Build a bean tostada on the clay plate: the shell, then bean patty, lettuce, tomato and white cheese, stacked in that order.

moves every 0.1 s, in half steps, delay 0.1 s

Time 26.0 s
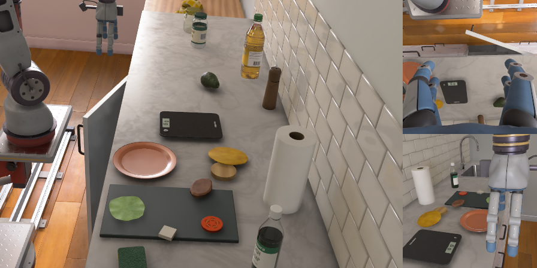C531 R428662652500600500497500600126t518426647i518574647m482574647r482426647e352578598

hold
Rt500498499i500503499m500503499r500497499
Rt500490495i500510495m500510495r500490495
Rt500481488i500520489m500520489r500480489
Rt500476483i500524484m500524484r500476484
Rt500481485i500519486m500519486r500481486
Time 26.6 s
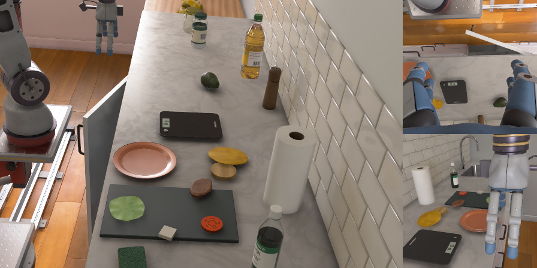C531 R428662652500600500497500600126t518408636i518591637m482591637r482409637e352578598

Rt500491491i500511491m500511491r500489491
hold
hold
R503500499i500499500m500499500r500501500
R512506492500506500500t500503503i500495503m500495503r500505503
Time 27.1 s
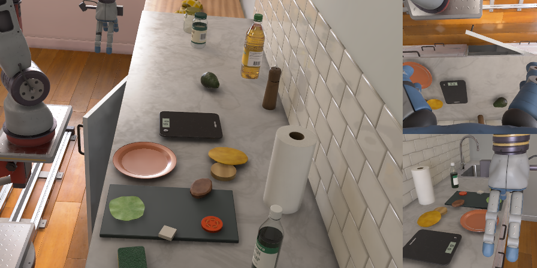C531 R428662652500600500497500600126t518400627i518601629m482601629r482399629e352578598

R527512483498512499500t500507506i500492505m500492505r500508505
R544518473498520499500t500510509i500491506m500491506r500509506
R561524463499528497500t500511509i500489507m500489507r500511507
R571530456497532497500t500511508i500489507m500489507r500511507
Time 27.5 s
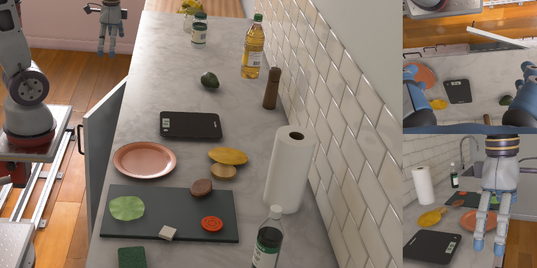C531 R435665647500600500508500600126t518408635i518592635m482592635r482408635e356577603

R576532454497534497500t500511507i500493504m500493504r500507504
R577532452497536497500t500505503i500495503m500495503r500505503
R577532452497536497500t500503502i500496503m500496503r500504503
R577532452496536498500t500502501
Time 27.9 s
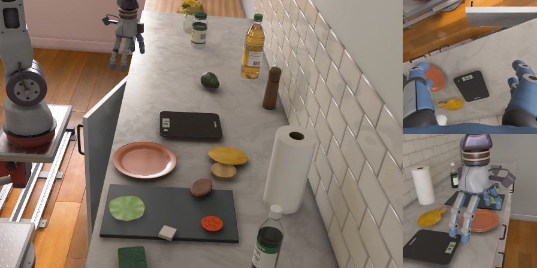C531 R452672637501600498533501594126t518418642i518583641m482583641r482417641e368577610

R579532453496536498500t500499500i500499501m500499501r500501501
R577532452495534496500t500505502i500491504m500491504r500509504
R577532452495534496500t500499500i500499501m500499501r500501501
R577532452497536497500t500502501i500496502m500496502r500504502
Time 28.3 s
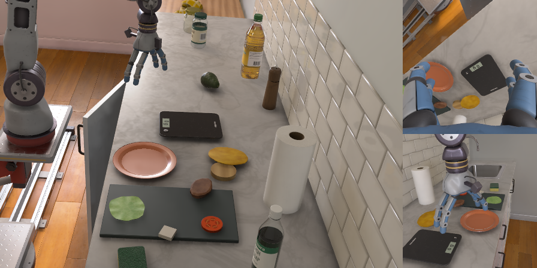C531 R468679627501600495557503582126t518421643i518578644m482578644r482422644e385578613

R579532453497536497500t500509504i500485505m500485505r500515505
R577532452497534497500t500501500i500501499m500501499r500499499
R577532452497534497500t500498499i500505498m500505498r500495498
R577532452497536497500
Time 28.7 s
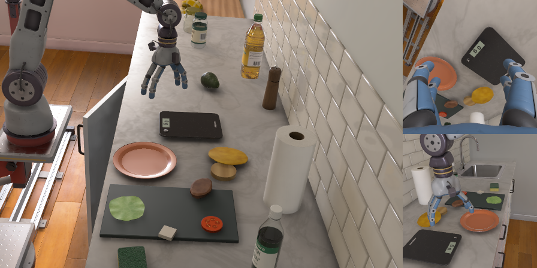C531 R485686617501600493577503564126t518424645i518573646m482573646r482428646e402582612

R579532453495536496500
R579532453495534496500
R577532452497534497500
R577532452497536497500
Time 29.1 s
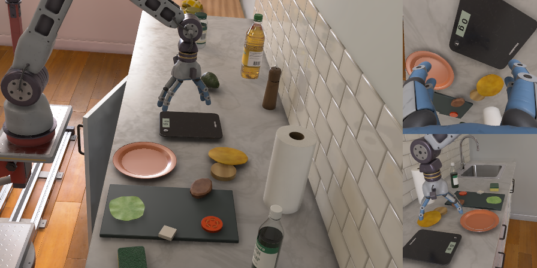C531 R502693606501600490591503542126t518421644i518579644m482579644r482421644e419589610

R578532450497536497500
R579532453497534497500
R577532452497534497500
R577534452497536497500
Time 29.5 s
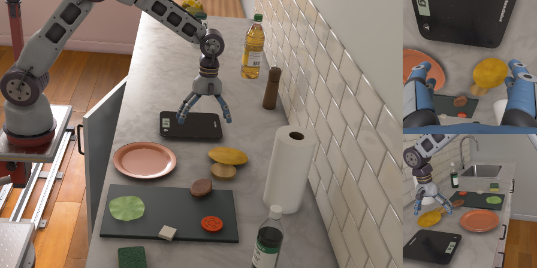C531 R519700596499599489599502516126t518421644i518579644m482579644r482421644e435600606

R575538451497536497500
R566544458497532497500
R552546464497528497500
R532540477497522497500
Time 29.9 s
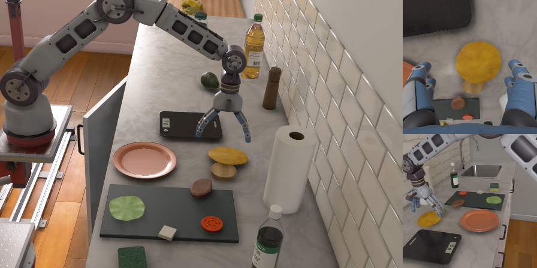C531 R534708586498599487600501491126t518421644i518579644m482579644r482421644e449613601

R514532488498514499500
R502516496
R501508498500502500500
hold
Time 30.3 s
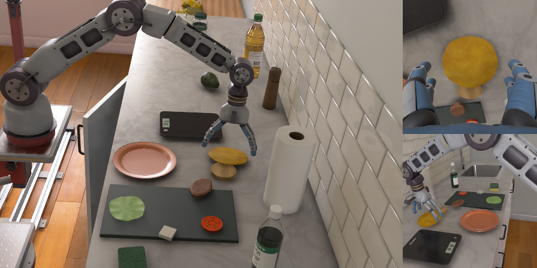C531 R537714584497599486598501482126t518421644i518579644m482579644r482421644e451616601

hold
hold
hold
R500512500498504499500
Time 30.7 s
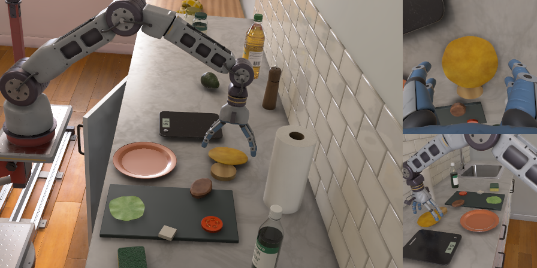C531 R537714584497599487598500481126t518421644i518579644m482579644r482421644e451616601

R500524500498508499500
R500528500500506500500
R499522497500504500500
R499518497
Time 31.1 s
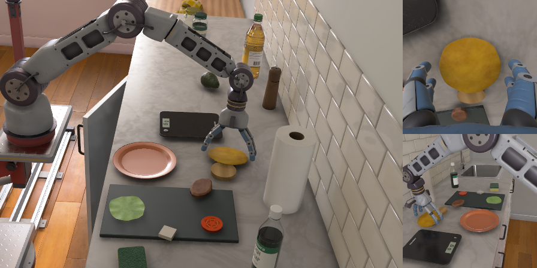C531 R537719584497599486597500477126t518421644i518579644m482579644r482421644e453618600

R499516497
R501510498
hold
hold
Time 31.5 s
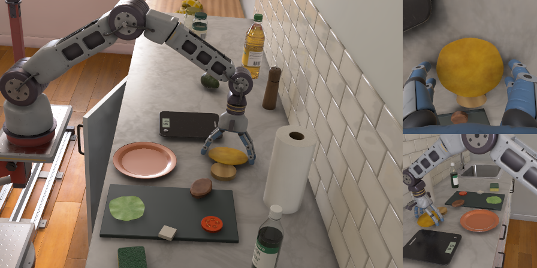C531 R537721583497599486597500477126t518421644i518579644m482579644r482421644e453619600

hold
Rt500505503i500496502m500496502r500504502
Rt500506503i500495503m500495503r500505503
hold
Ri500495501m500495501r500505501
Ri500494500m500494500r500506500
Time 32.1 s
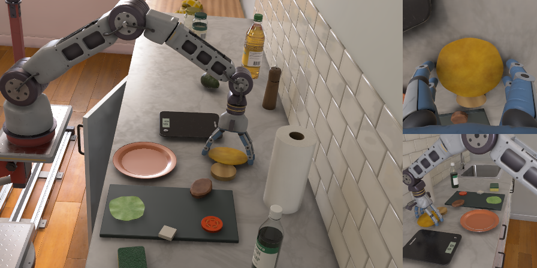C531 R537721583497599486597500477126t518426646i518575646m482575646r482425646e453619600

Rt500501500i500495500m500495500r500505500
Rt500503500i500495500m500495500r500505500
Rt500505500i500495500m500495500r500501500
Rt500505500i500499500m500498500
Rt500502500i500498500r500502501
Rt500501501i500496502m500496502r500506502
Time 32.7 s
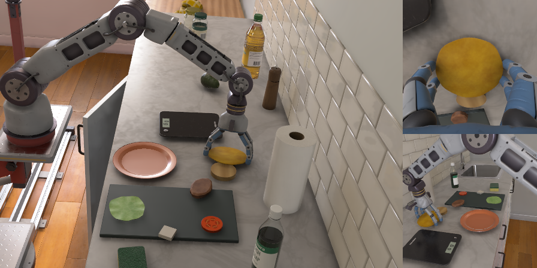C531 R537721583497599486597500477122t518431646i518568646m482568646r482430646e453619600

Rt500500501i500495502
Rr500505501
Ri500496501m500497501
hold
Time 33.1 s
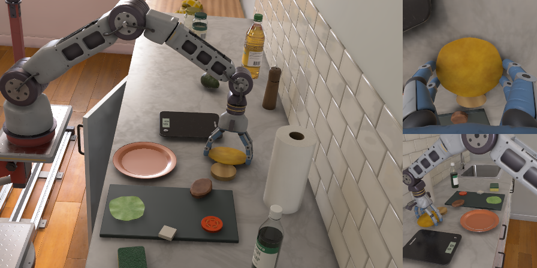C531 R537721583497599486597500477122t518430647i518567647m482567647r482430646e453619600

hold
R500494500
R498486499m500497500
R496474498501502498500t500502500
R488464497
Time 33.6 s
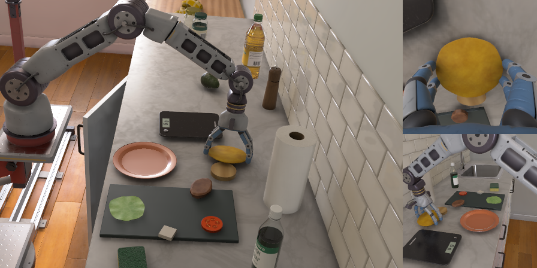C531 R537719583497599486597500476122t518430647i518567647m482567647r482430646e452618600

R462456492503502499500
R432460486504502500500
R409472479507504499500t500501501
R398488478507504499500
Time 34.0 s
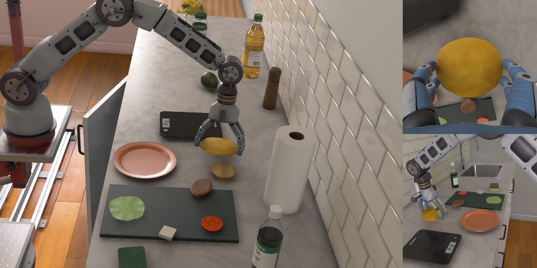C531 R524711581498599489597499474122t518430647i518568647m482567646r482430646e441606599

R393494476507504499500
R395498477507504499500
R394500474506504501500
R395502477506504501500
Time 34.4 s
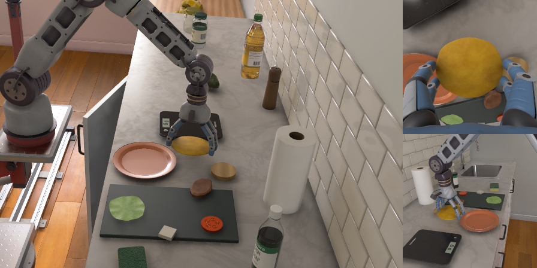C531 R501710575499600494596499471122t519430647i518568647m482567646r482430646e425594596

R395502477507506499500
R395502477507506499500
R403506478
R415510481504502502500i500497501
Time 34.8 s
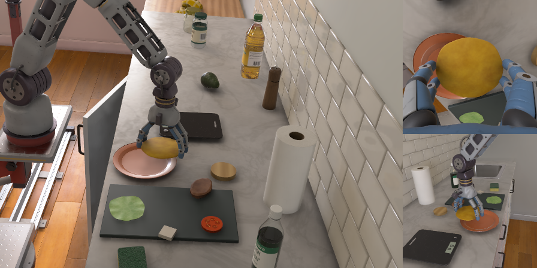C531 R479711570501600498595499468122t519430647i518568647m482567646r482430646e410586595

R442516488
R468518493
R488514497500500500500
hold
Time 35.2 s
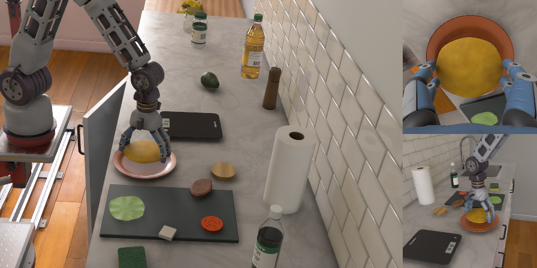C531 R470714568501600500595499468122t519430647i518568647m482567646r482431646e407585594

hold
hold
hold
R502512501
R504522500
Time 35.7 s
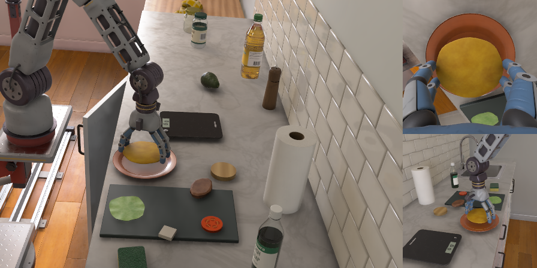C531 R471715568501600500595499468122t519430647i518568647m482567646r482431646e407585594

R503522499501500503500m500496501
R500514500
R500514500
R500512500
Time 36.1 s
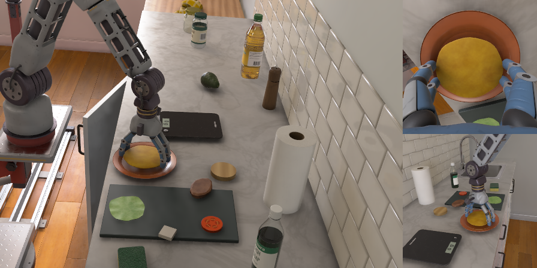C531 R471719568499600500595501467122t519430647i518568647m482567646r482431646e411587592

hold
hold
hold
Rt500501500i500498500m500497501r500504501
Rt500501500i500499500m500499500r500501500
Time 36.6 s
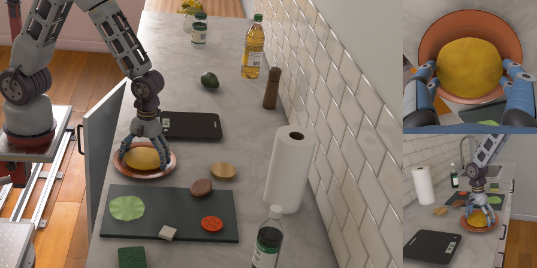C531 R471719568500600500595500468122t519430647i518568647m482567646r482431646e411587592

Rt500499500i500501500m500501500r500499500
hold
Rt500499500i500501500m500501500r500499500
Rt500499500i500502500m500501500r500499500
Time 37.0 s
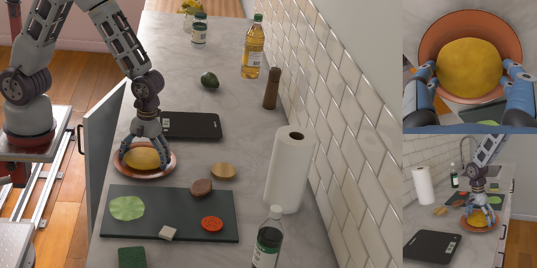C531 R471719568500600500595500468124t519429647i518569647m482568646r482429646e411587592

Rt500497500i500503500m500503500r500498500
Ri500504500
hold
Ri500503500
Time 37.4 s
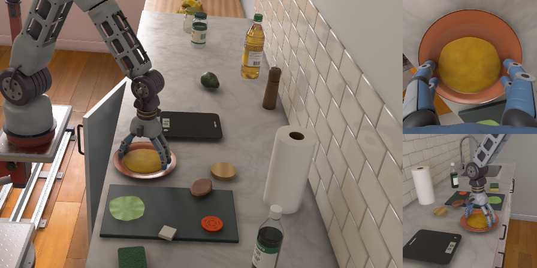C531 R471719568500600500595500468126t519427647i518571647m482572646r482427646e411587592

Rt500499500
R500500500
hold
R500500500i500501499
hold
Ri500500499
Ri500499500
R500496500t500502499i500498500m500497500r500504501
R500482500t500506499i500495500m500493500r500508501
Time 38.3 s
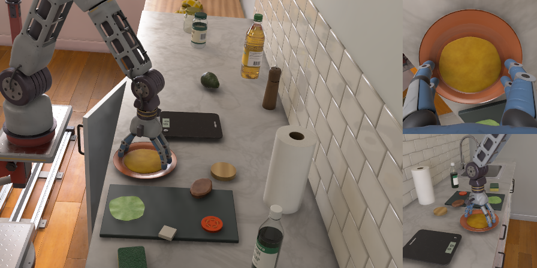C531 R471719568499600500595501467126t519426647i518573646m482572646r482427646e411587592

R506466496t500508500i500492501m500491501r500511501
R525452482500502500500t500510500i500490500m500490500r500511500
R545448465500504500500t500510500i500489500m500489500r500511500
R567462450500506500500t500508500i500489500m500489500r500511500
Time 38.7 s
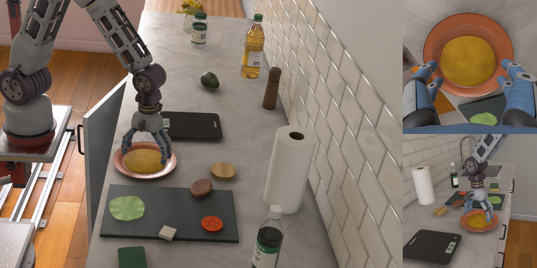C531 R474711566500600500594500467110t519436647i518563647m482560647r482440647e409586592

R582480441500506500500t500506500i500489500m500489500r500511500
R588494435500504500500t500506500i500489500m500489500r500511500
R586498435500504500500t500507500i500490500m500495500r500505500
R588502435500506500500t500508500i500496500m500495500r500505500
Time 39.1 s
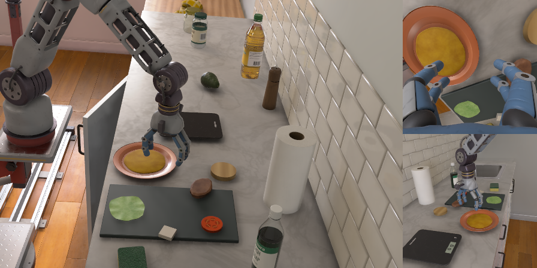C531 R492707553499600500593501463088t518446647i518549647m482547646r482453647e421594584

R588502435499506497500t500509500i500496500
R580506439499504497500t500499500i500495500m500494500r500506500
R570512447498504499500t500507500i500482499m500483499r500517499
R547520466t500500499i500499500m500501500r500499500
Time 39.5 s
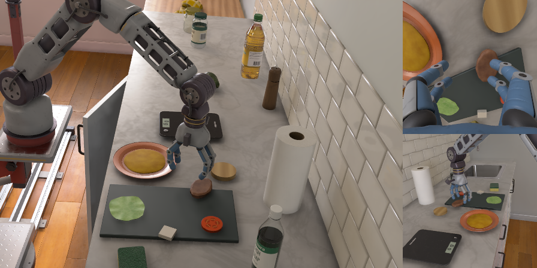C531 R510708540499600501592501460075t518452647i518543647m482542646r482458647e434606576

R525522482t500504500i500504500m500505500r500496500
R509512493
Rt500501500
R500500500m500501500
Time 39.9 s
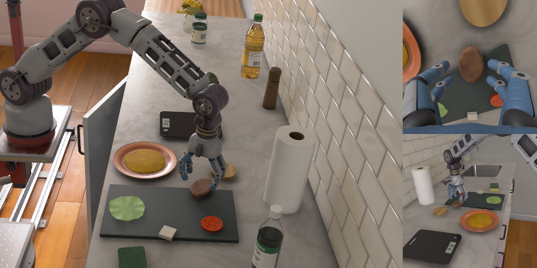C531 R515712536499600500591501459071t518456647i518543647m482543646r482457646e438610574

Rr500499500
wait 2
R502512501500498500500
R502524501501496498500
R502528501
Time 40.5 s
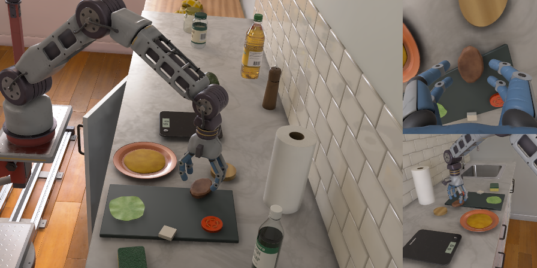C531 R515713536500600500592500460072t518456647i518544647m482544646r482456646e438611574

R500522500500498500500
R502520501
R502516501
R500510500
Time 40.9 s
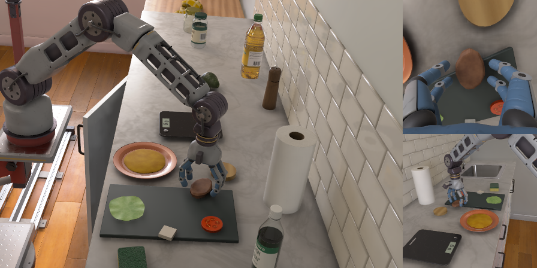C531 R515718536500600500592500461072t518456647i518544647m482544646r482456646e440612573

hold
hold
Rt500504500i500496500m500496500r500504500
Rt500507500i500493500m500493500r500507500
Rt500510500i500490500m500490500r500510500
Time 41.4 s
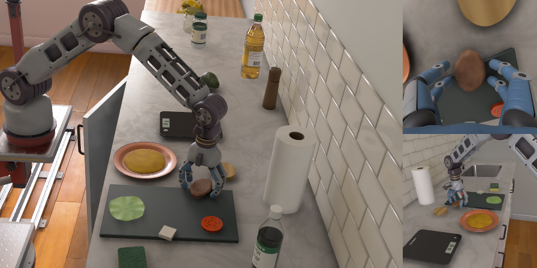C531 R515719536500600500592500461069t518458647i518543647m482542646r482458646e440612573

Rt500511500i500488500m500489500r500511500
Rt500511500i500488500m500489500r500511500
Rt500502500i500496500m500496500r500504500
Rt500503499i500495499m500495499r500505499
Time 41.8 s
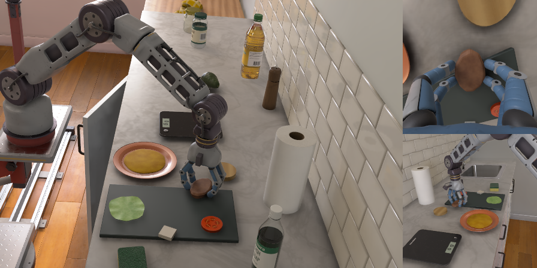C531 R515719536500600500592500461052t518467647i518534647m482534647r482466647e439612573

hold
Rm500494499
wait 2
R500492500
R499480502
R493468506
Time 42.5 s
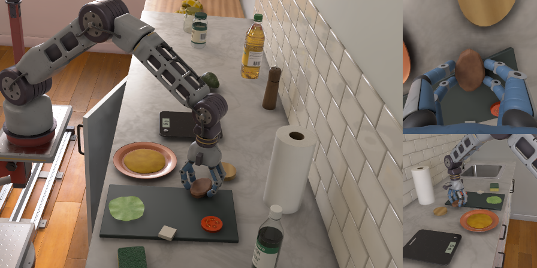C531 R515717536500600500592500461051t518467647i518534647m482534647r482467647e439611574

R481460514
R457462530
R437470547
R424482557
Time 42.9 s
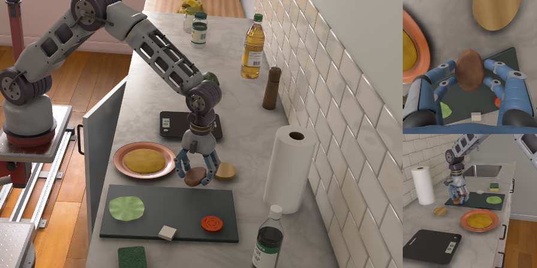C531 R507709542500600500592500461051t518467647i518534647m482534647r482467647e431602579

R418492561
R416498560
R416500560
R418504561
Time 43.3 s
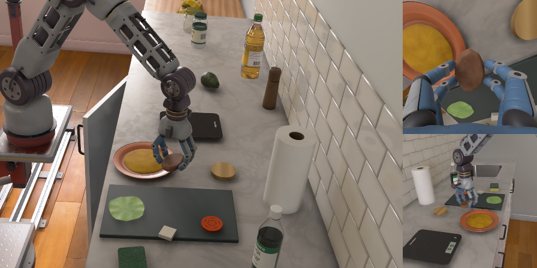C531 R489708555500600500592500461051t518467647i518534647m482534647r482467647e417591587

R420508560
R427520554
R440528544
R462534527
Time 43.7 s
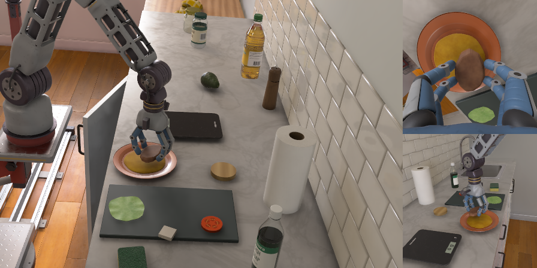C531 R473712567500600500592500461051t518467647i518534647m482534647r482467647e408585593

R482532512
R497528503
R500520500
hold
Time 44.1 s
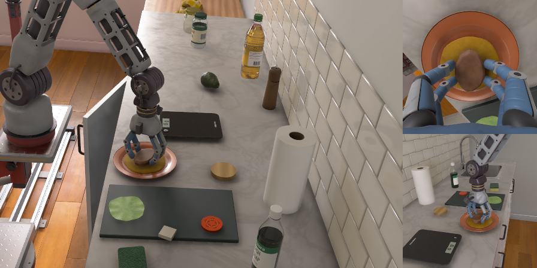C531 R471718568500600500592500461051t518467647i518534647m482534647r482467647e410586592

R500502500
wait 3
Rt500503500i500496500m500496500r500504500
Rt500499500i500500499m500500499r500500499
Rt500495500i500504500m500505500r500495500
Rt500494500i500506500m500506500r500494500
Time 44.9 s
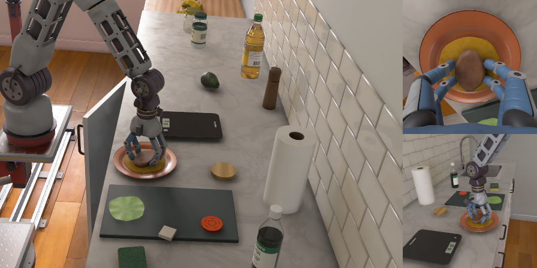C531 R471719568500600500592500461053t518466647i518535646m482535647r482466647e410587592

Rt500494500
Rt500497500
hold
hold
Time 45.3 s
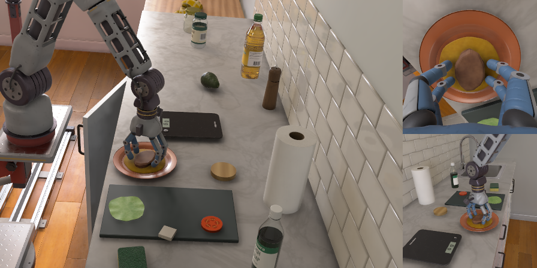C531 R471719568500600500592500461064t518460647i518540647m482540647r482460647e410587592

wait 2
R500486500t500501500i500499500m500499500r500501500
R500468496
R497454477
R494452454
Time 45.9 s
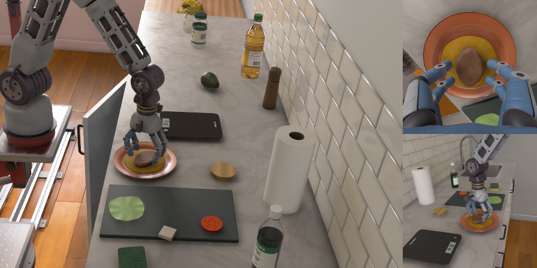C531 R471713566500600500592500461063t518461647i518539647m482539647r482461647e407585593

R491462429
R488478410
R488490401
R488496399
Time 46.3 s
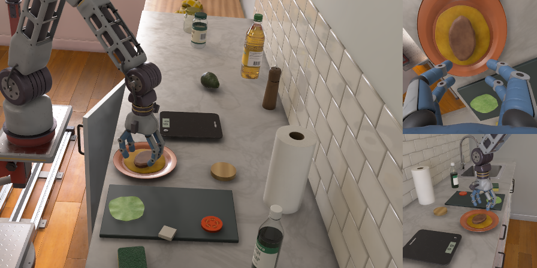C531 R469707548500600500592500461063t518461647i518539647m482539647r482461647e405585587

R488500399
R487500399
R488502399
R489504402
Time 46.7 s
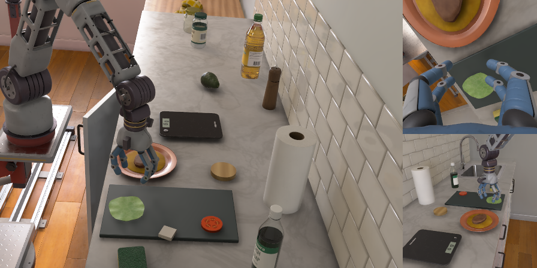C531 R466707526500600501592500461063t518461647i518539647m482539647r482461647e407589576

R490510411
R491516424
R494522452
R497522477
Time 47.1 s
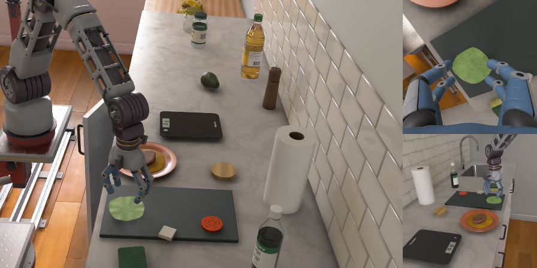C531 R464710511500600501592500461063t518461647i518539647m482539647r482461647e409594567

R499514493
R500506500
hold
hold
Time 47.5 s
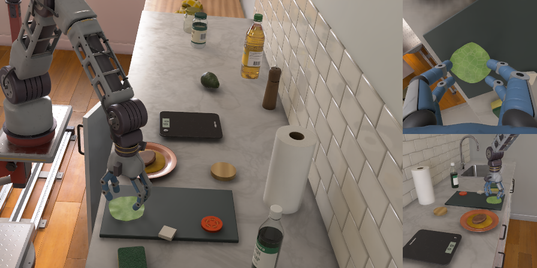C531 R464712510500600500592500461063t518461647i518539647m482539647r482461647e410595566

hold
R503512499
R503524497
R503528497
R500524500
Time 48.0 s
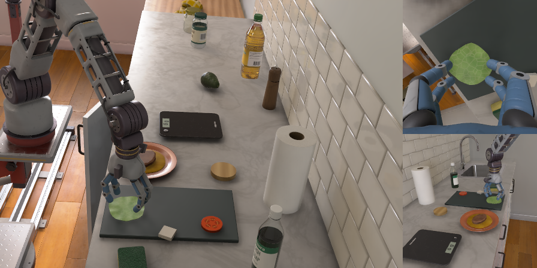C531 R465715509500600500592500461063t518461647i518539647m482539647r482461647e412597564

R500520500
R500516500
hold
R500508500
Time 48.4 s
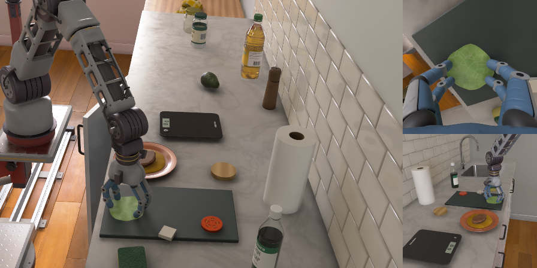C531 R465718509500600500592500461062t518461647i518539646m482539647r482461646e412598563

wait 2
Rt500504500i500497500m500497500r500504500
Rt500507500i500493500m500493500r500507500
Rt500510500i500490500m500490500r500511500
Rt500511500i500488500m500488500r500512500
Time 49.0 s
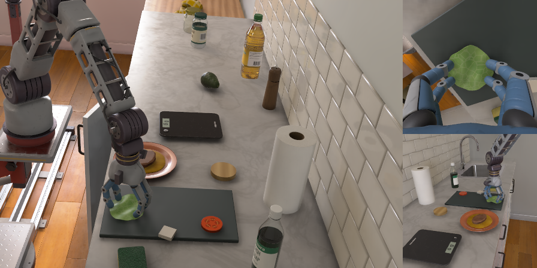C531 R465718509500600500592500461053t518466647i518535646m482535647r482464646e412598563

Rt500512500i500488500m500488500r500512500
Rt500513500i500488500m500488500r500512500
Rt500513500i500488500m500488500r500512500
Rt500511499i500488500m500488500r500512500
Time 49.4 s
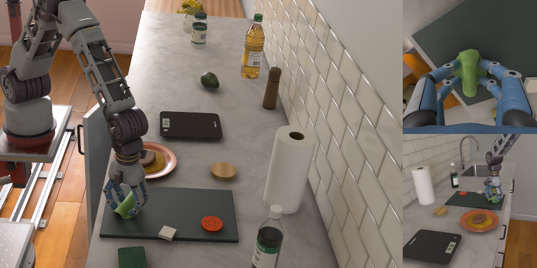C531 R465718509500600500592500461026t518479647i518521647m482522647r482478647e412598563

Rt500504499i500496499m500495499r500504499
Rt500504499i500496499m500495499r500504499
Rt500503499i500497499m500496499r500504499
hold
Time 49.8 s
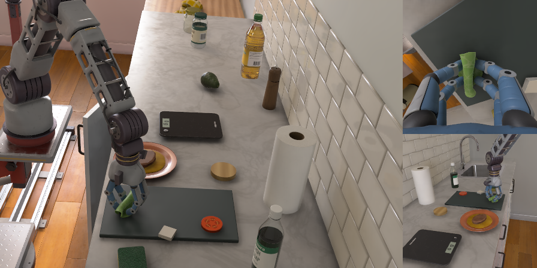C531 R465719509500600500592500461014t518485646i518515646m482515646r482485646e412598563

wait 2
Ri500499500
hold
R500498500
R499488502t500501500i500499500
R499470502t500501500m500499500
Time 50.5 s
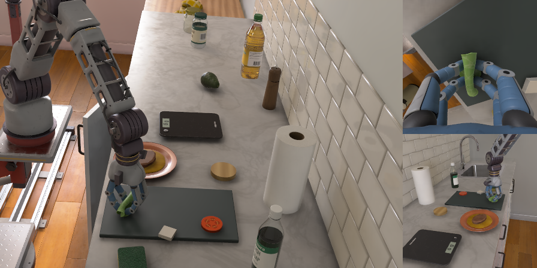C531 R465718509500600500592500461010t518487645i518513645m482513645r482487645e412597564

R499452506t500501500i500499500
R503438523t500501500i500499500m500499500
R506434546t500501500r500501500
R506448572t500501500i500499500m500499500
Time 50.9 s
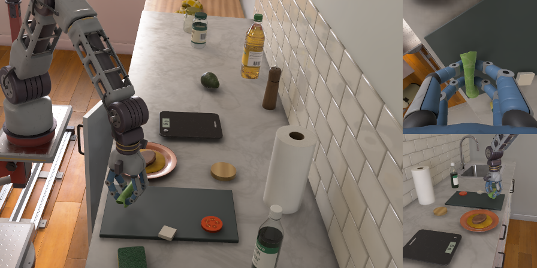C531 R465707513500600500592500461008t518488645i518512645m482512645r482487645e408592571

R510468589t500501500i500499500
R511486598m500499500r500501500
R512496601t500501500i500499500m500499500
R511500602i500499500r500501500
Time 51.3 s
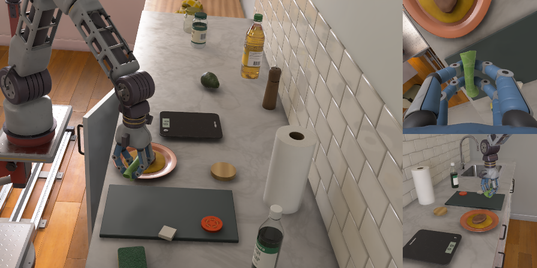C531 R467701532500600500592500461006t518489646i518511645m482511645r482488645e404586583

R512500601500498500500t500501500m500499500
R512502601i500499500r500501500
R512506599
R510514589i500501500r500499500
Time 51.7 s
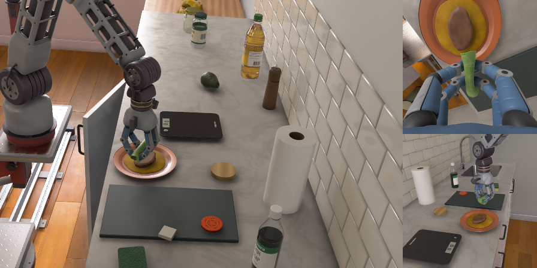C531 R470702554500600499592500462005t518490646i518511645m482511645r482489645e401583592

R508522573m500501500
R506526546503500499500t500499501
R503526523i500501501r500499501
R501522507m500501501
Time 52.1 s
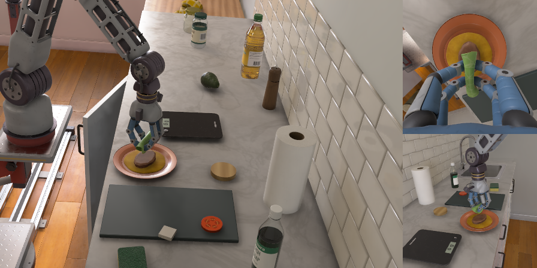C531 R471706568500600500592500462006t518490646i518512645m482511646r482488645e403583595

R499518502
R500512500
Rt500501500
hold
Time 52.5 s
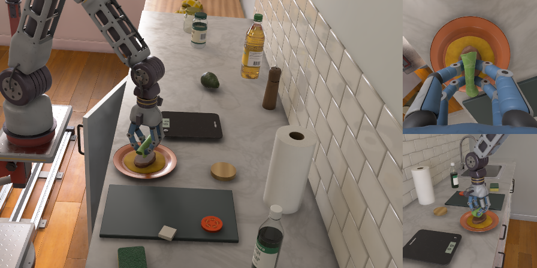C531 R471710568500600500592500462007t518489646i518512646m482512646r482487646e405584595

Ri500499500
Rm500499500r500501500
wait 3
Rt500497501i500503501m500503501r500497501
Rt500482505i500517505m500518505r500483505
Rt500462507i500535505m500537505r500465505
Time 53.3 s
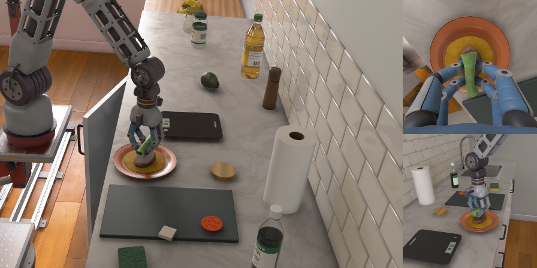C531 R471709568500600500592500462015t518485648i518516648m482516648r482483648e405584595

Rt500451502i500550501m500546502r500450501
Rt500458496i500543497m500541497r500460497
Rt500473493i500530494m500530494r500470494
Ri500515496
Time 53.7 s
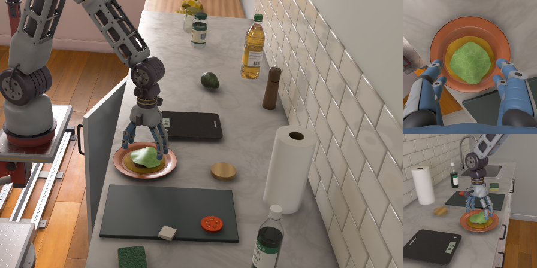C531 R471709568500600500592500462119t519432649i518567649m482566649r482434649e405584595

hold
Ri500503499
Rt500498500
Rm500501500
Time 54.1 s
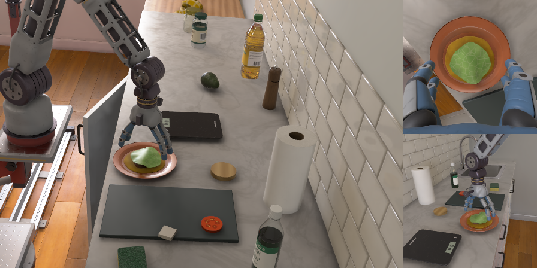C531 R471709568500600500592500462126t519426647i518574647m482573647r482427647e405584595

R501492498t500508500i500497500m500496500r500504500
R505478493t500512500i500493500m500493500r500507500
R516472477t500511500i500490500m500490500r500510500
R536474452t500509500i500490500m500490500r500510500
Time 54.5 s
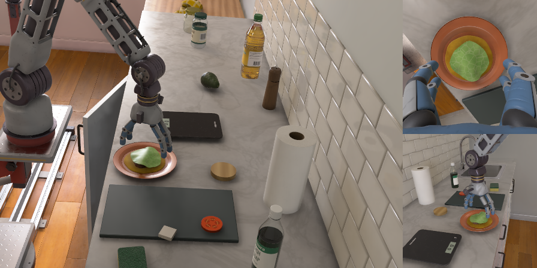C531 R473706566500600500592500462114t519437647i518567647m482566647r482434647e404584595

R551482432t500506500i500490500m500489500r500510500
R559490418t500505500i500490500m500489500r500511500
R563498414t500504500i500489500m500489500r500511500
R563500414t500505500i500489500m500489500r500511500
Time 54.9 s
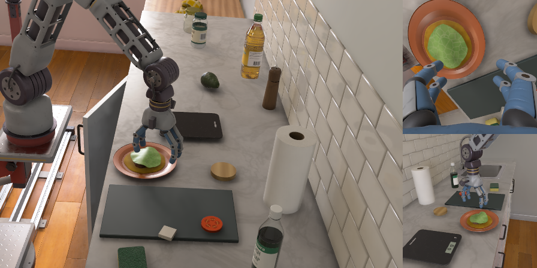C531 R485703550500600501592500462094t519444647i518554647m482553647r482447647e413589586

R563500414t500506500i500489499m500489497r500511497
R563500414t500507499i500489494m500489492r500512492
R563500414t500508500i500489490m500491492r500509492
R563500414t500508497i500495494m500495494
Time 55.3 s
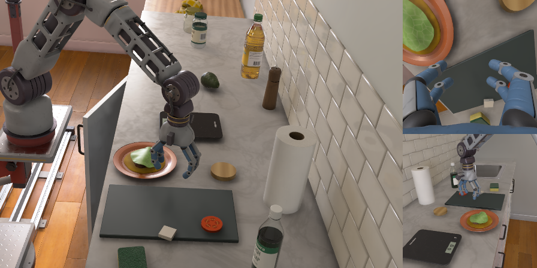C531 R498703531500600501593500462071t518453647i518539642m482538640r482462640e425599575

R563500414t500509493i500497494m500498495r500502495
R563500414t500509490m500499497r500501497
R563502414t500506499i500493497m500494498r500507498
R563508414t500499501i500500499m500500499r500500499
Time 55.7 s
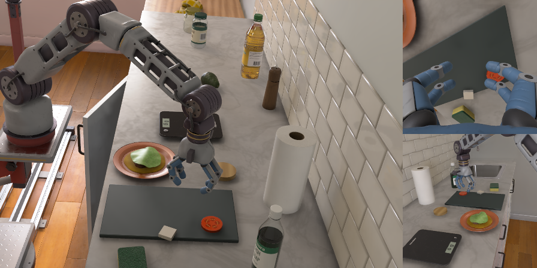C531 R512703512500600501592500462055t518464639i518535636m482535636r482465636e436615563

R557522422498500499500t500500497m500501500r500499500
R546540437t500505497i500494498m500494498r500506498
R531546459t500501497i500501500m500501500r500499500
R514542482t500500498
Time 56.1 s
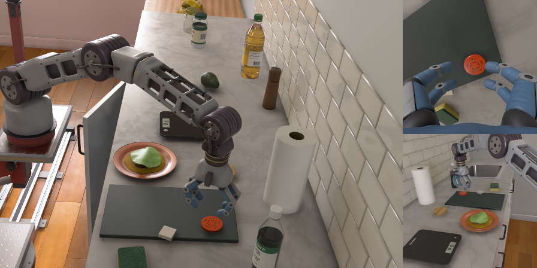C531 R522711499500600500592501462050t518466638i518532635m482532635r482469635e445635553

R504528495
hold
hold
hold
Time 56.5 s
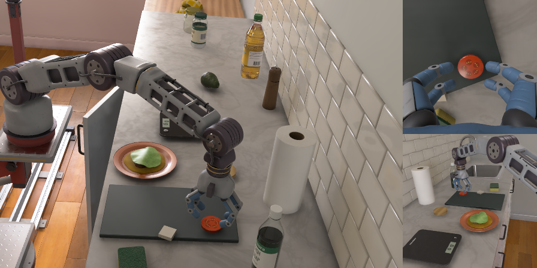C531 R523714498500600500593500462055t518464636i518535636m482535635r482465636e446637553

hold
hold
R502514501
R502526501
R502530501
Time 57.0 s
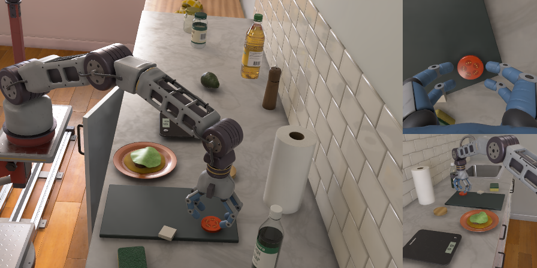C531 R523717499500600500593500462055t518464636i518535636m482535635r482465636e446638553

R502524501
R502522501
R500516500
R501510498
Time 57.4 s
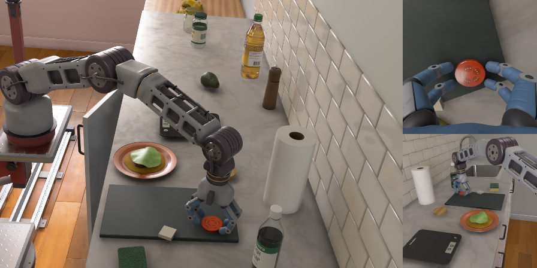C531 R523722499500600500593500462055t518464636i518535636m482535635r482465636e447639552

hold
R500504500
Ri500501501
hold
Ri500501501r500499501
Rt500502499i500499498m500499498r500501498
R500506500t500505495i500496495m500495495r500505495
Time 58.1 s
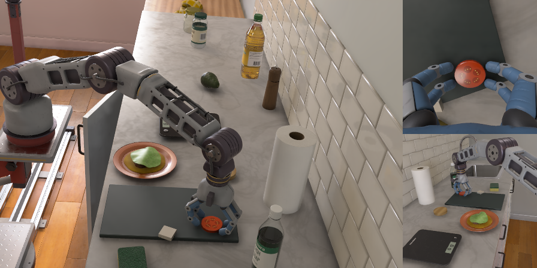C531 R523722499500600500593500462055t518464635i518535636m482535635r482465636e447639552

R500510500t500505496i500497497m500497498r500503497
R500508500t500501500i500498500m500498500r500502500
R500506500t500499501i500499501r500501501
R500508500m500499500
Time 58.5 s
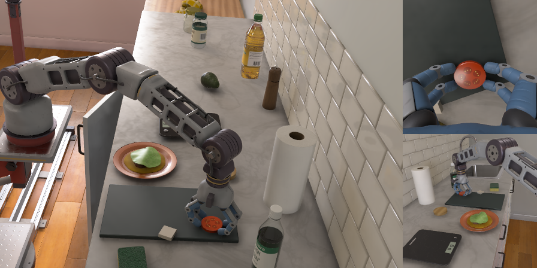C531 R523723499500600500593500462047t518469632i518532632m482532633r482468632e447640552

R500512500i500499500r500501500
Rt500501499i500499499m500499499r500502499
R498514499i500498499m500499499
hold
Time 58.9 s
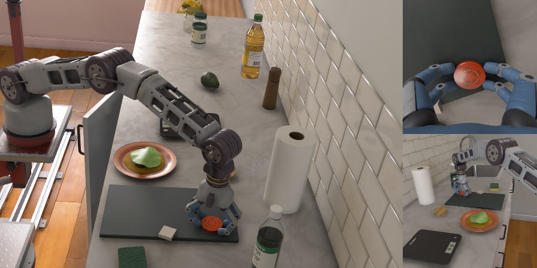C531 R523723499500600500592499462047t518468632i518531631m482531632r482469631e447640552

R498514499t500502499i500498499m500498499r500502499
Ri500498499m500497499
hold
Rt500503500i500497500m500497500r500503500
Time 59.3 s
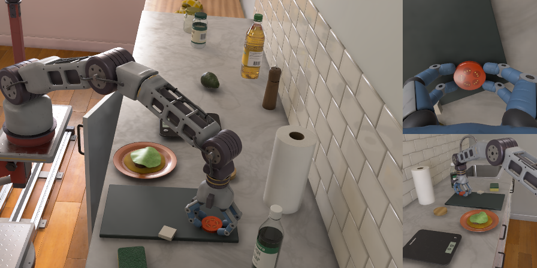C531 R523723498500600500592499462044t518470630i518530630m482530630r482470630e447640552

Ri500498500
R499510502t500502500m500498500r500502500
R499506502
R499502502t500501500i500499500m500499500
R500496500
R498488499r500501500
R497470501i500499500m500499500
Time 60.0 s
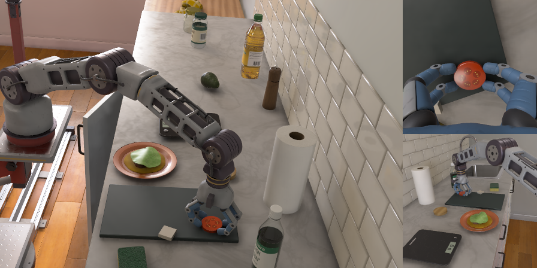C531 R523722499500600500593500462044t518470630i518530630m482530630r482470630e447640552

R495454507
R483442525r500501500
R467438547
R451450568
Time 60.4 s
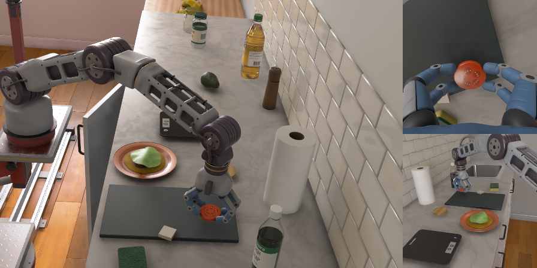C531 R519711504500600500593500462044t518470630i518530630m482530630r482470630e443628557

R442474580
R435488586
R435496586
R436500588
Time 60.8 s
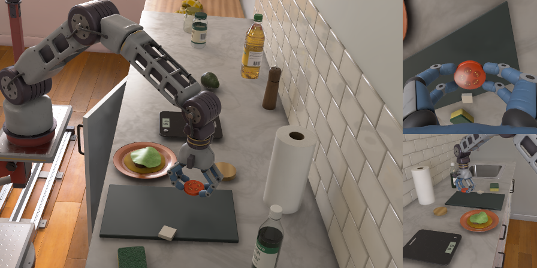C531 R506707521501600499592499462044t518470630i518530630m482530630r482470630e431607569

R437502586
R436502588
R435500586
R437500586
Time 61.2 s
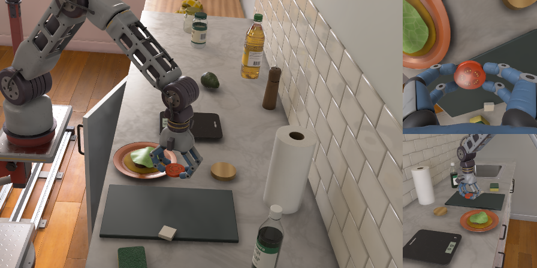C531 R492707540501600499592499462044t518470630i518530630m482530630r482470630e421595580

R437500586
R437502586
R438508584
R443520578
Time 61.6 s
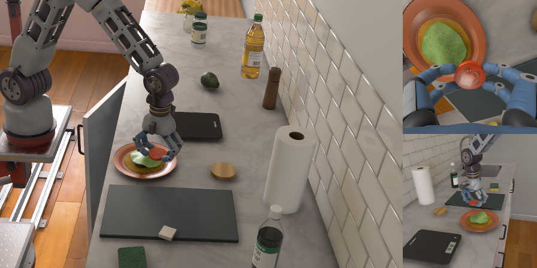C531 R478708559500600499592499462044t518470630i518530630m482530630r482470630e410587590

R453532565
R470538539
R488536519
R496530505
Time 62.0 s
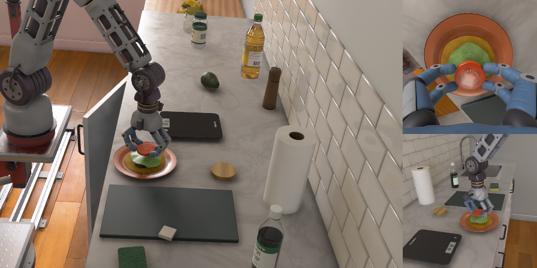C531 R471715568500600500592500462044t518470630i518530630m482530630r482470630e408586593

R499520502
R500510500
R500504500
hold
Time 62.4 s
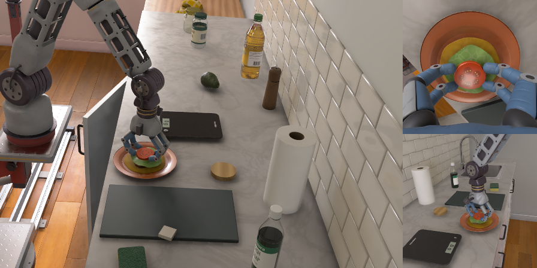C531 R471718568500600500592500462044t518470630i518530630m482530630r482470630e410586593

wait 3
R500498500t500500501i500500501m500499501r500500501
R500496500t500498502i500502503m500502503r500498503
R501496498t500496504i500505505m500505505r500495505
R501494498t500495503i500505504m500505504r500495504
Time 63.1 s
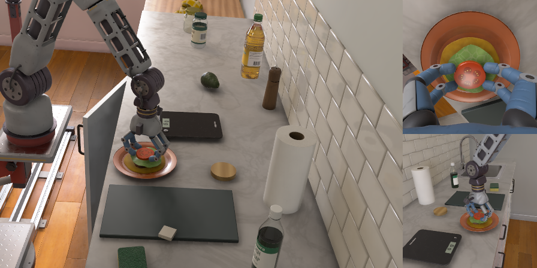C531 R471718568500600500592500462049t518468633i518533633m482532633r482467633e410586593

R500494500
R500494500t500498501
hold
R500498500
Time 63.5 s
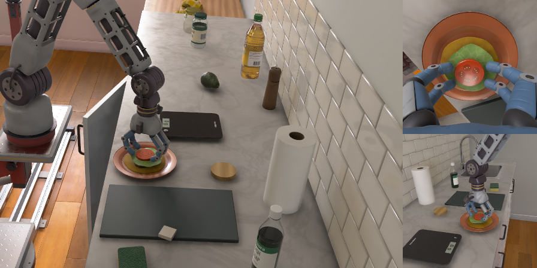C531 R471717568500600500592500462055t518465635i518536635m482535636r482464636e409586593

Rt500500501
hold
R500498500t500502499i500498498m500499498r500502498
R500484500t500506495i500495495m500495495r500505495
R502466496500502500500t500509495i500492495m500492495r500508495
R506448476500510500500t500505498i500500501m500500501r500499500
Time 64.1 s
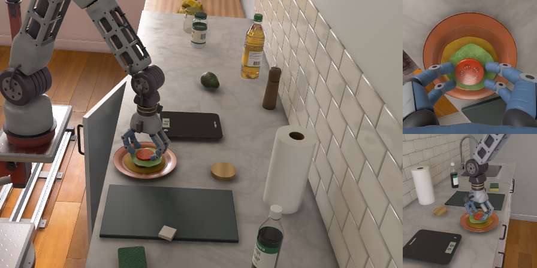C531 R471714568500600500592500462047t518469633i518532632m482532632r482468632e407585594

R512440451500518500500t500500501i500496499m500496499r500504499
R519454424500524500500t500494502i500498499m500498499r500502499
R525474404500526500500t500498499i500498498m500498498
R529490395500528500500t500502498i500497499m500498499r500503499
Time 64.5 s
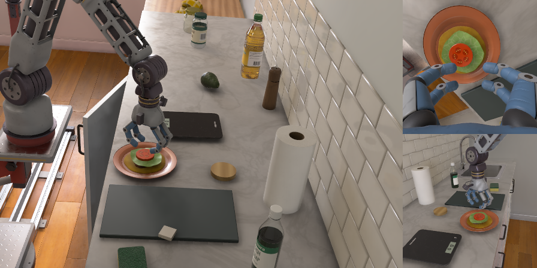C531 R474704556500600500586500449044t518469633i518528631m482528631r482471631e406586589

R528496393500528500500t500504498i500496500m500496500r500504500
R528500393500528500500
R528500393498528499500t500503500i500499500m500499500r500501500
R529500395497528501500t500506498i500492497m500492497r500508497
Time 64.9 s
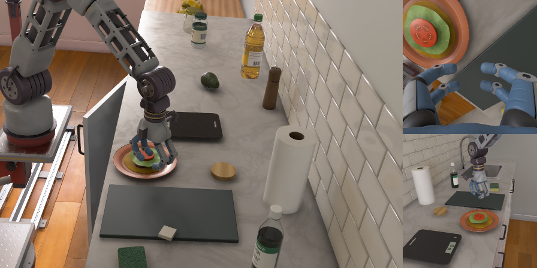C531 R481703533500600501574500432037t518472631i518525631m482525631r482475630e414592577

R528500394497528501500t500501500i500499500m500499500r500501500
R528500393500528500500i500499500m500499500r500501500
R528502393500528500500t500500501i500503501m500503501r500497501
R529508395498528499500r500498501
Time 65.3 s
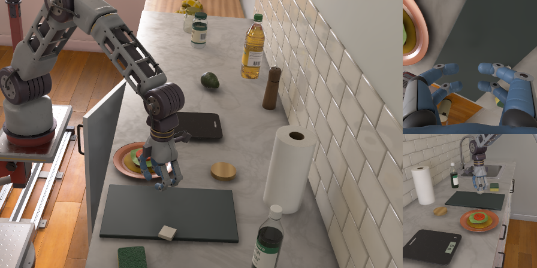C531 R487703510500600501558501418032t518474630i518523630m482523630r482477630e422603563

R528516399498526499500t500501500
R523536416498522499500
R517554440498516499500
R510552467
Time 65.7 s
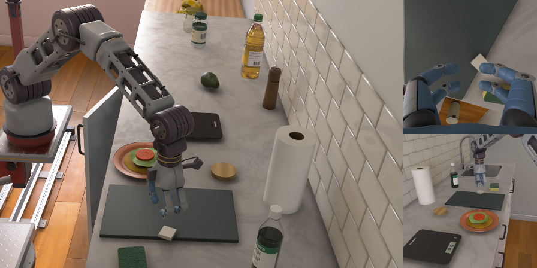C531 R493709490499600501542501409033t518475631i518524630m482524630r482476631e428617551

R503540488
R500520500
R499508502
hold
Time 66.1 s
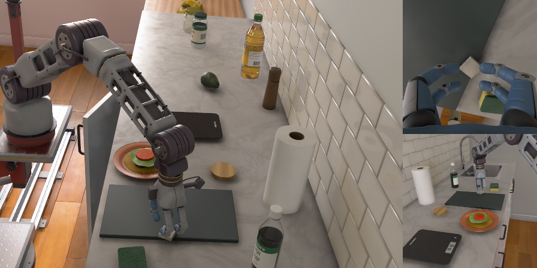C531 R493716487500600500540500409033t518475631i518524630m482524630r482476631e429620549

hold
hold
R504512500
R507524499500498500500
R505528498
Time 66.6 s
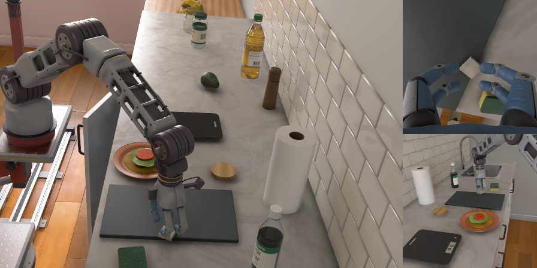C531 R494717487500600500541500409033t518475631i518524630m482524630r482476631e430621549

R503522499
R500522500
R500518500
hold
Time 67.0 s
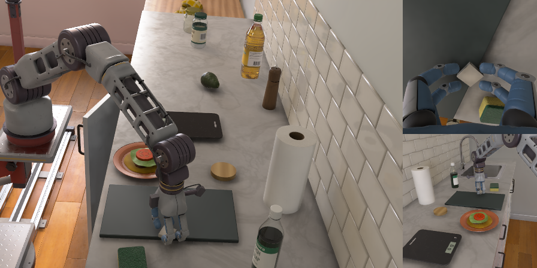C531 R494722487500600500541500409033t518475631i518524630m482524630r482476631e431623548

R500502500
R500500500
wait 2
Rt500504500i500497500m500497500r500503500
Rt500506500i500496500m500495500r500505500
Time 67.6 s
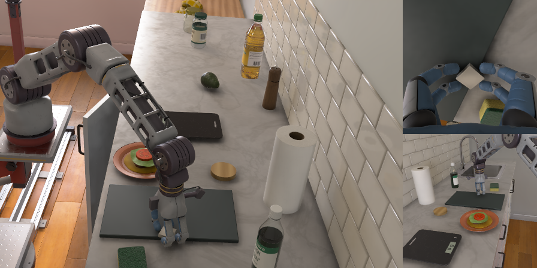C531 R494723487500600500541500409033t518476631i518524630m482524630r482476631e431623548

Ri500496500r500505500
Rt500503500i500496500m500495500r500505500
Rt500502500i500496500m500496500r500504500
Rt500502500i500496500
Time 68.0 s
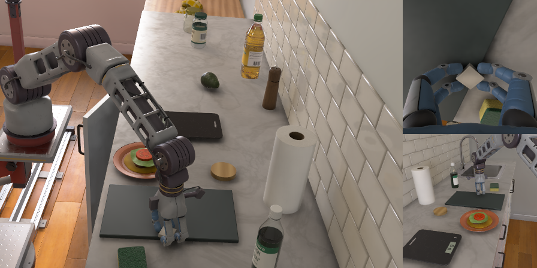C531 R494723487500600500541500409022t518481631i518519630m482519630r482482631e431623548

Rt500498500i500499500m500499500
Rt500499499i500499499m500498499r500502499
Rr500503499
Rt500501500i500499500
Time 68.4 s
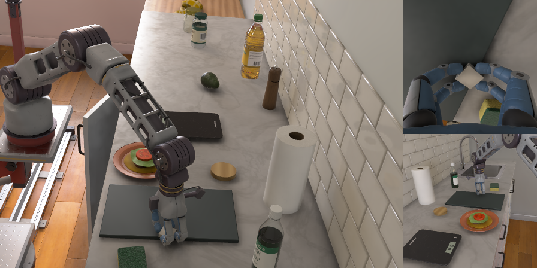C531 R494723487500600500541500409020t518481630i518517630m482517630r482483631e431623548

hold
Rt500503501i500499501m500499501r500501500
Rt500501500i500499500m500499500r500502500
Rm500498500
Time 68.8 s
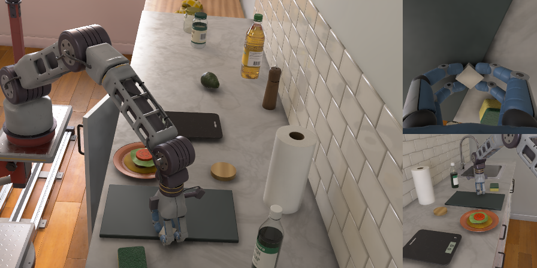C531 R494723487500600500541500409019t518483631i518517630m482517631r482484631e431623548

R500498500t500501499i500498499
R500490500r500502499
R500476500t500501500
R499460502
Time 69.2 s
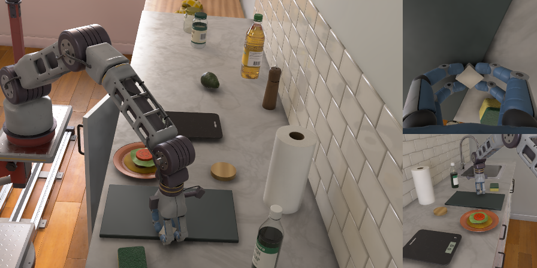C531 R494722487500600500541500409018t518483630i518517630m482516631r482484631e431622548

R497448512
R490438535
R483438560
R476456581r500502499
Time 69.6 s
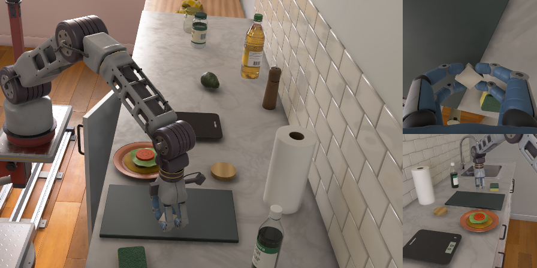C531 R493710492500600500541500409018t518483631i518517630m482516631r482484631e427613555

R475478596
R472490601
R472498601m500498499
R472500601
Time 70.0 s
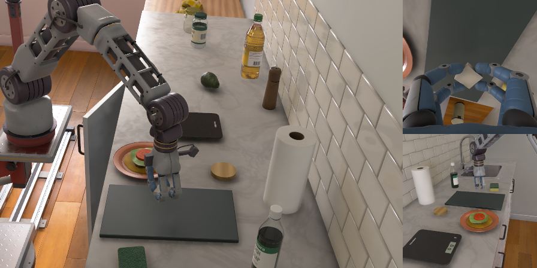C531 R487705512500600500541500409018t518483631i518517630m482516631r482484631e420599568

R472500601
R470500600
R472500601
R472500601
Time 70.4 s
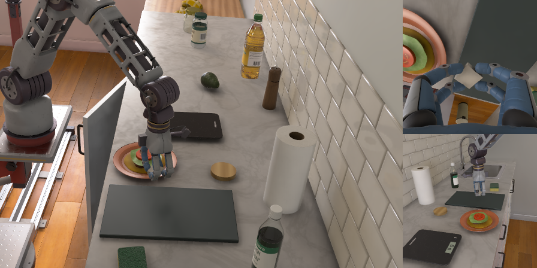C531 R481705534500600499541499409018t518483631i518517630m482516631r482484631e413591580

R473502599
R473504599
R474512597
R477524586
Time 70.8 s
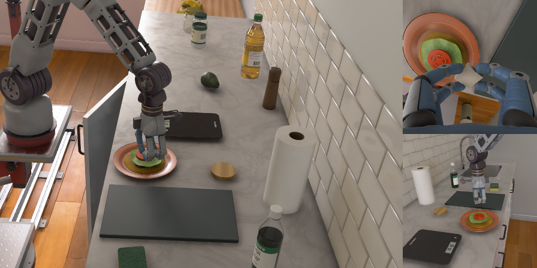C531 R475706556500600499541500409018t518483631i518517630m482516631r482484631e406585591

R481536566
R488538538
R496534516
R500528504
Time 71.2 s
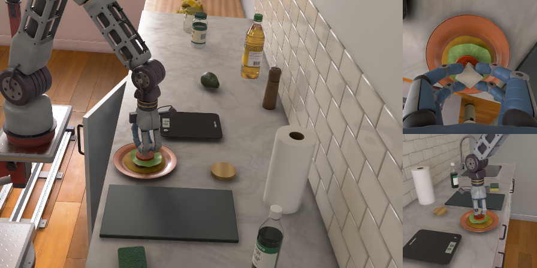C531 R471713568500600500541500409018t518483631i518517630m482516631r482484631e407585594

R502518501
R500508500
hold
hold
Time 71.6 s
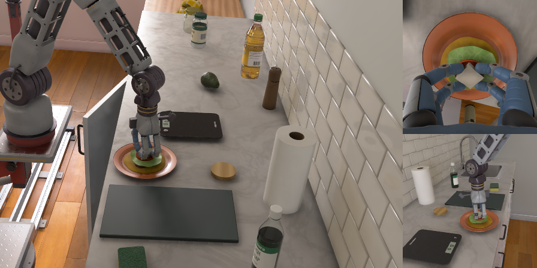C531 R471716568500600500541500409018t518483631i518517630m482516631r482484631e409586593

R501500498
hold
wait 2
Rt500500499i500499500m500500499r500501500
Rt500496500i500504500m500504500r500496500
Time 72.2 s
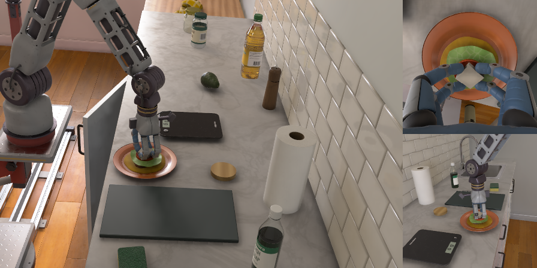C531 R471716568500600500541500409018t518483631i518517630m482516630r482484631e409586593

Rt500493500i500507500m500508500r500492500
Rt500493500i500508500m500508500r500491499
Rr500494500
hold
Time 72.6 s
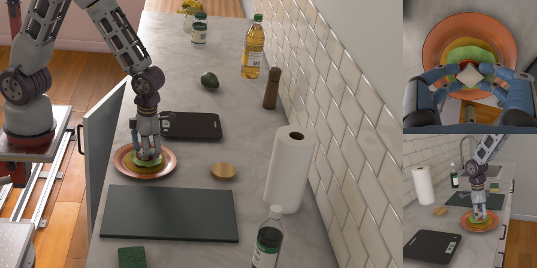C531 R471716568500600500541500409033t518475630i518524630m482524630r482476630e409586593

Ri500501500
hold
R500492500
R500482500
R500468500
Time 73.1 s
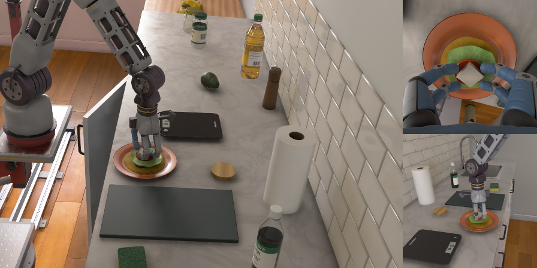C531 R471715568500600500541500409035t518475630i518525631m482525630r482475631e408585593

R500454500
R500438500
R500424500
R497422501
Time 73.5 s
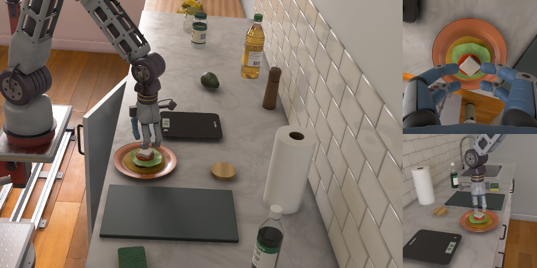C531 R471702568500600500541500409035t518475630i518525631m482525630r482475631e400582597

R497430501
R500448500
R500464500
R500480500
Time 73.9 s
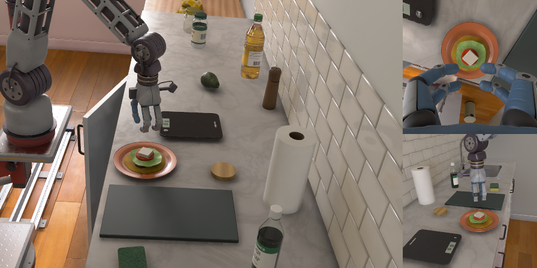C531 R471690568500600500541500409035t518475630i518525631m482525630r482475631e394580599

hold
hold
hold
hold
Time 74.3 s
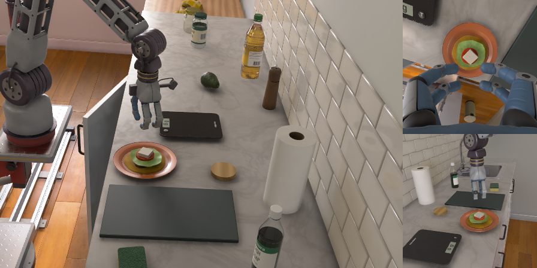C531 R471689568500600500541500409035t518475630i518525631m482525630r482475631e394580599

hold
hold
hold
hold
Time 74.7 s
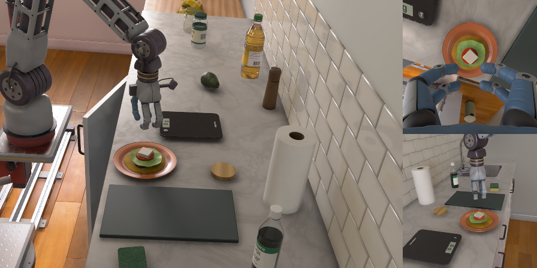C531 R471689568500600500541500409035t518475630i518525631m482525630r482475631e394580599

hold
hold
hold
hold
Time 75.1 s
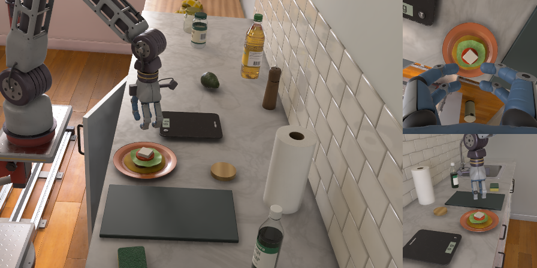C531 R471689568500600500541500409035t518475630i518525631m482525630r482475631e394580599

done
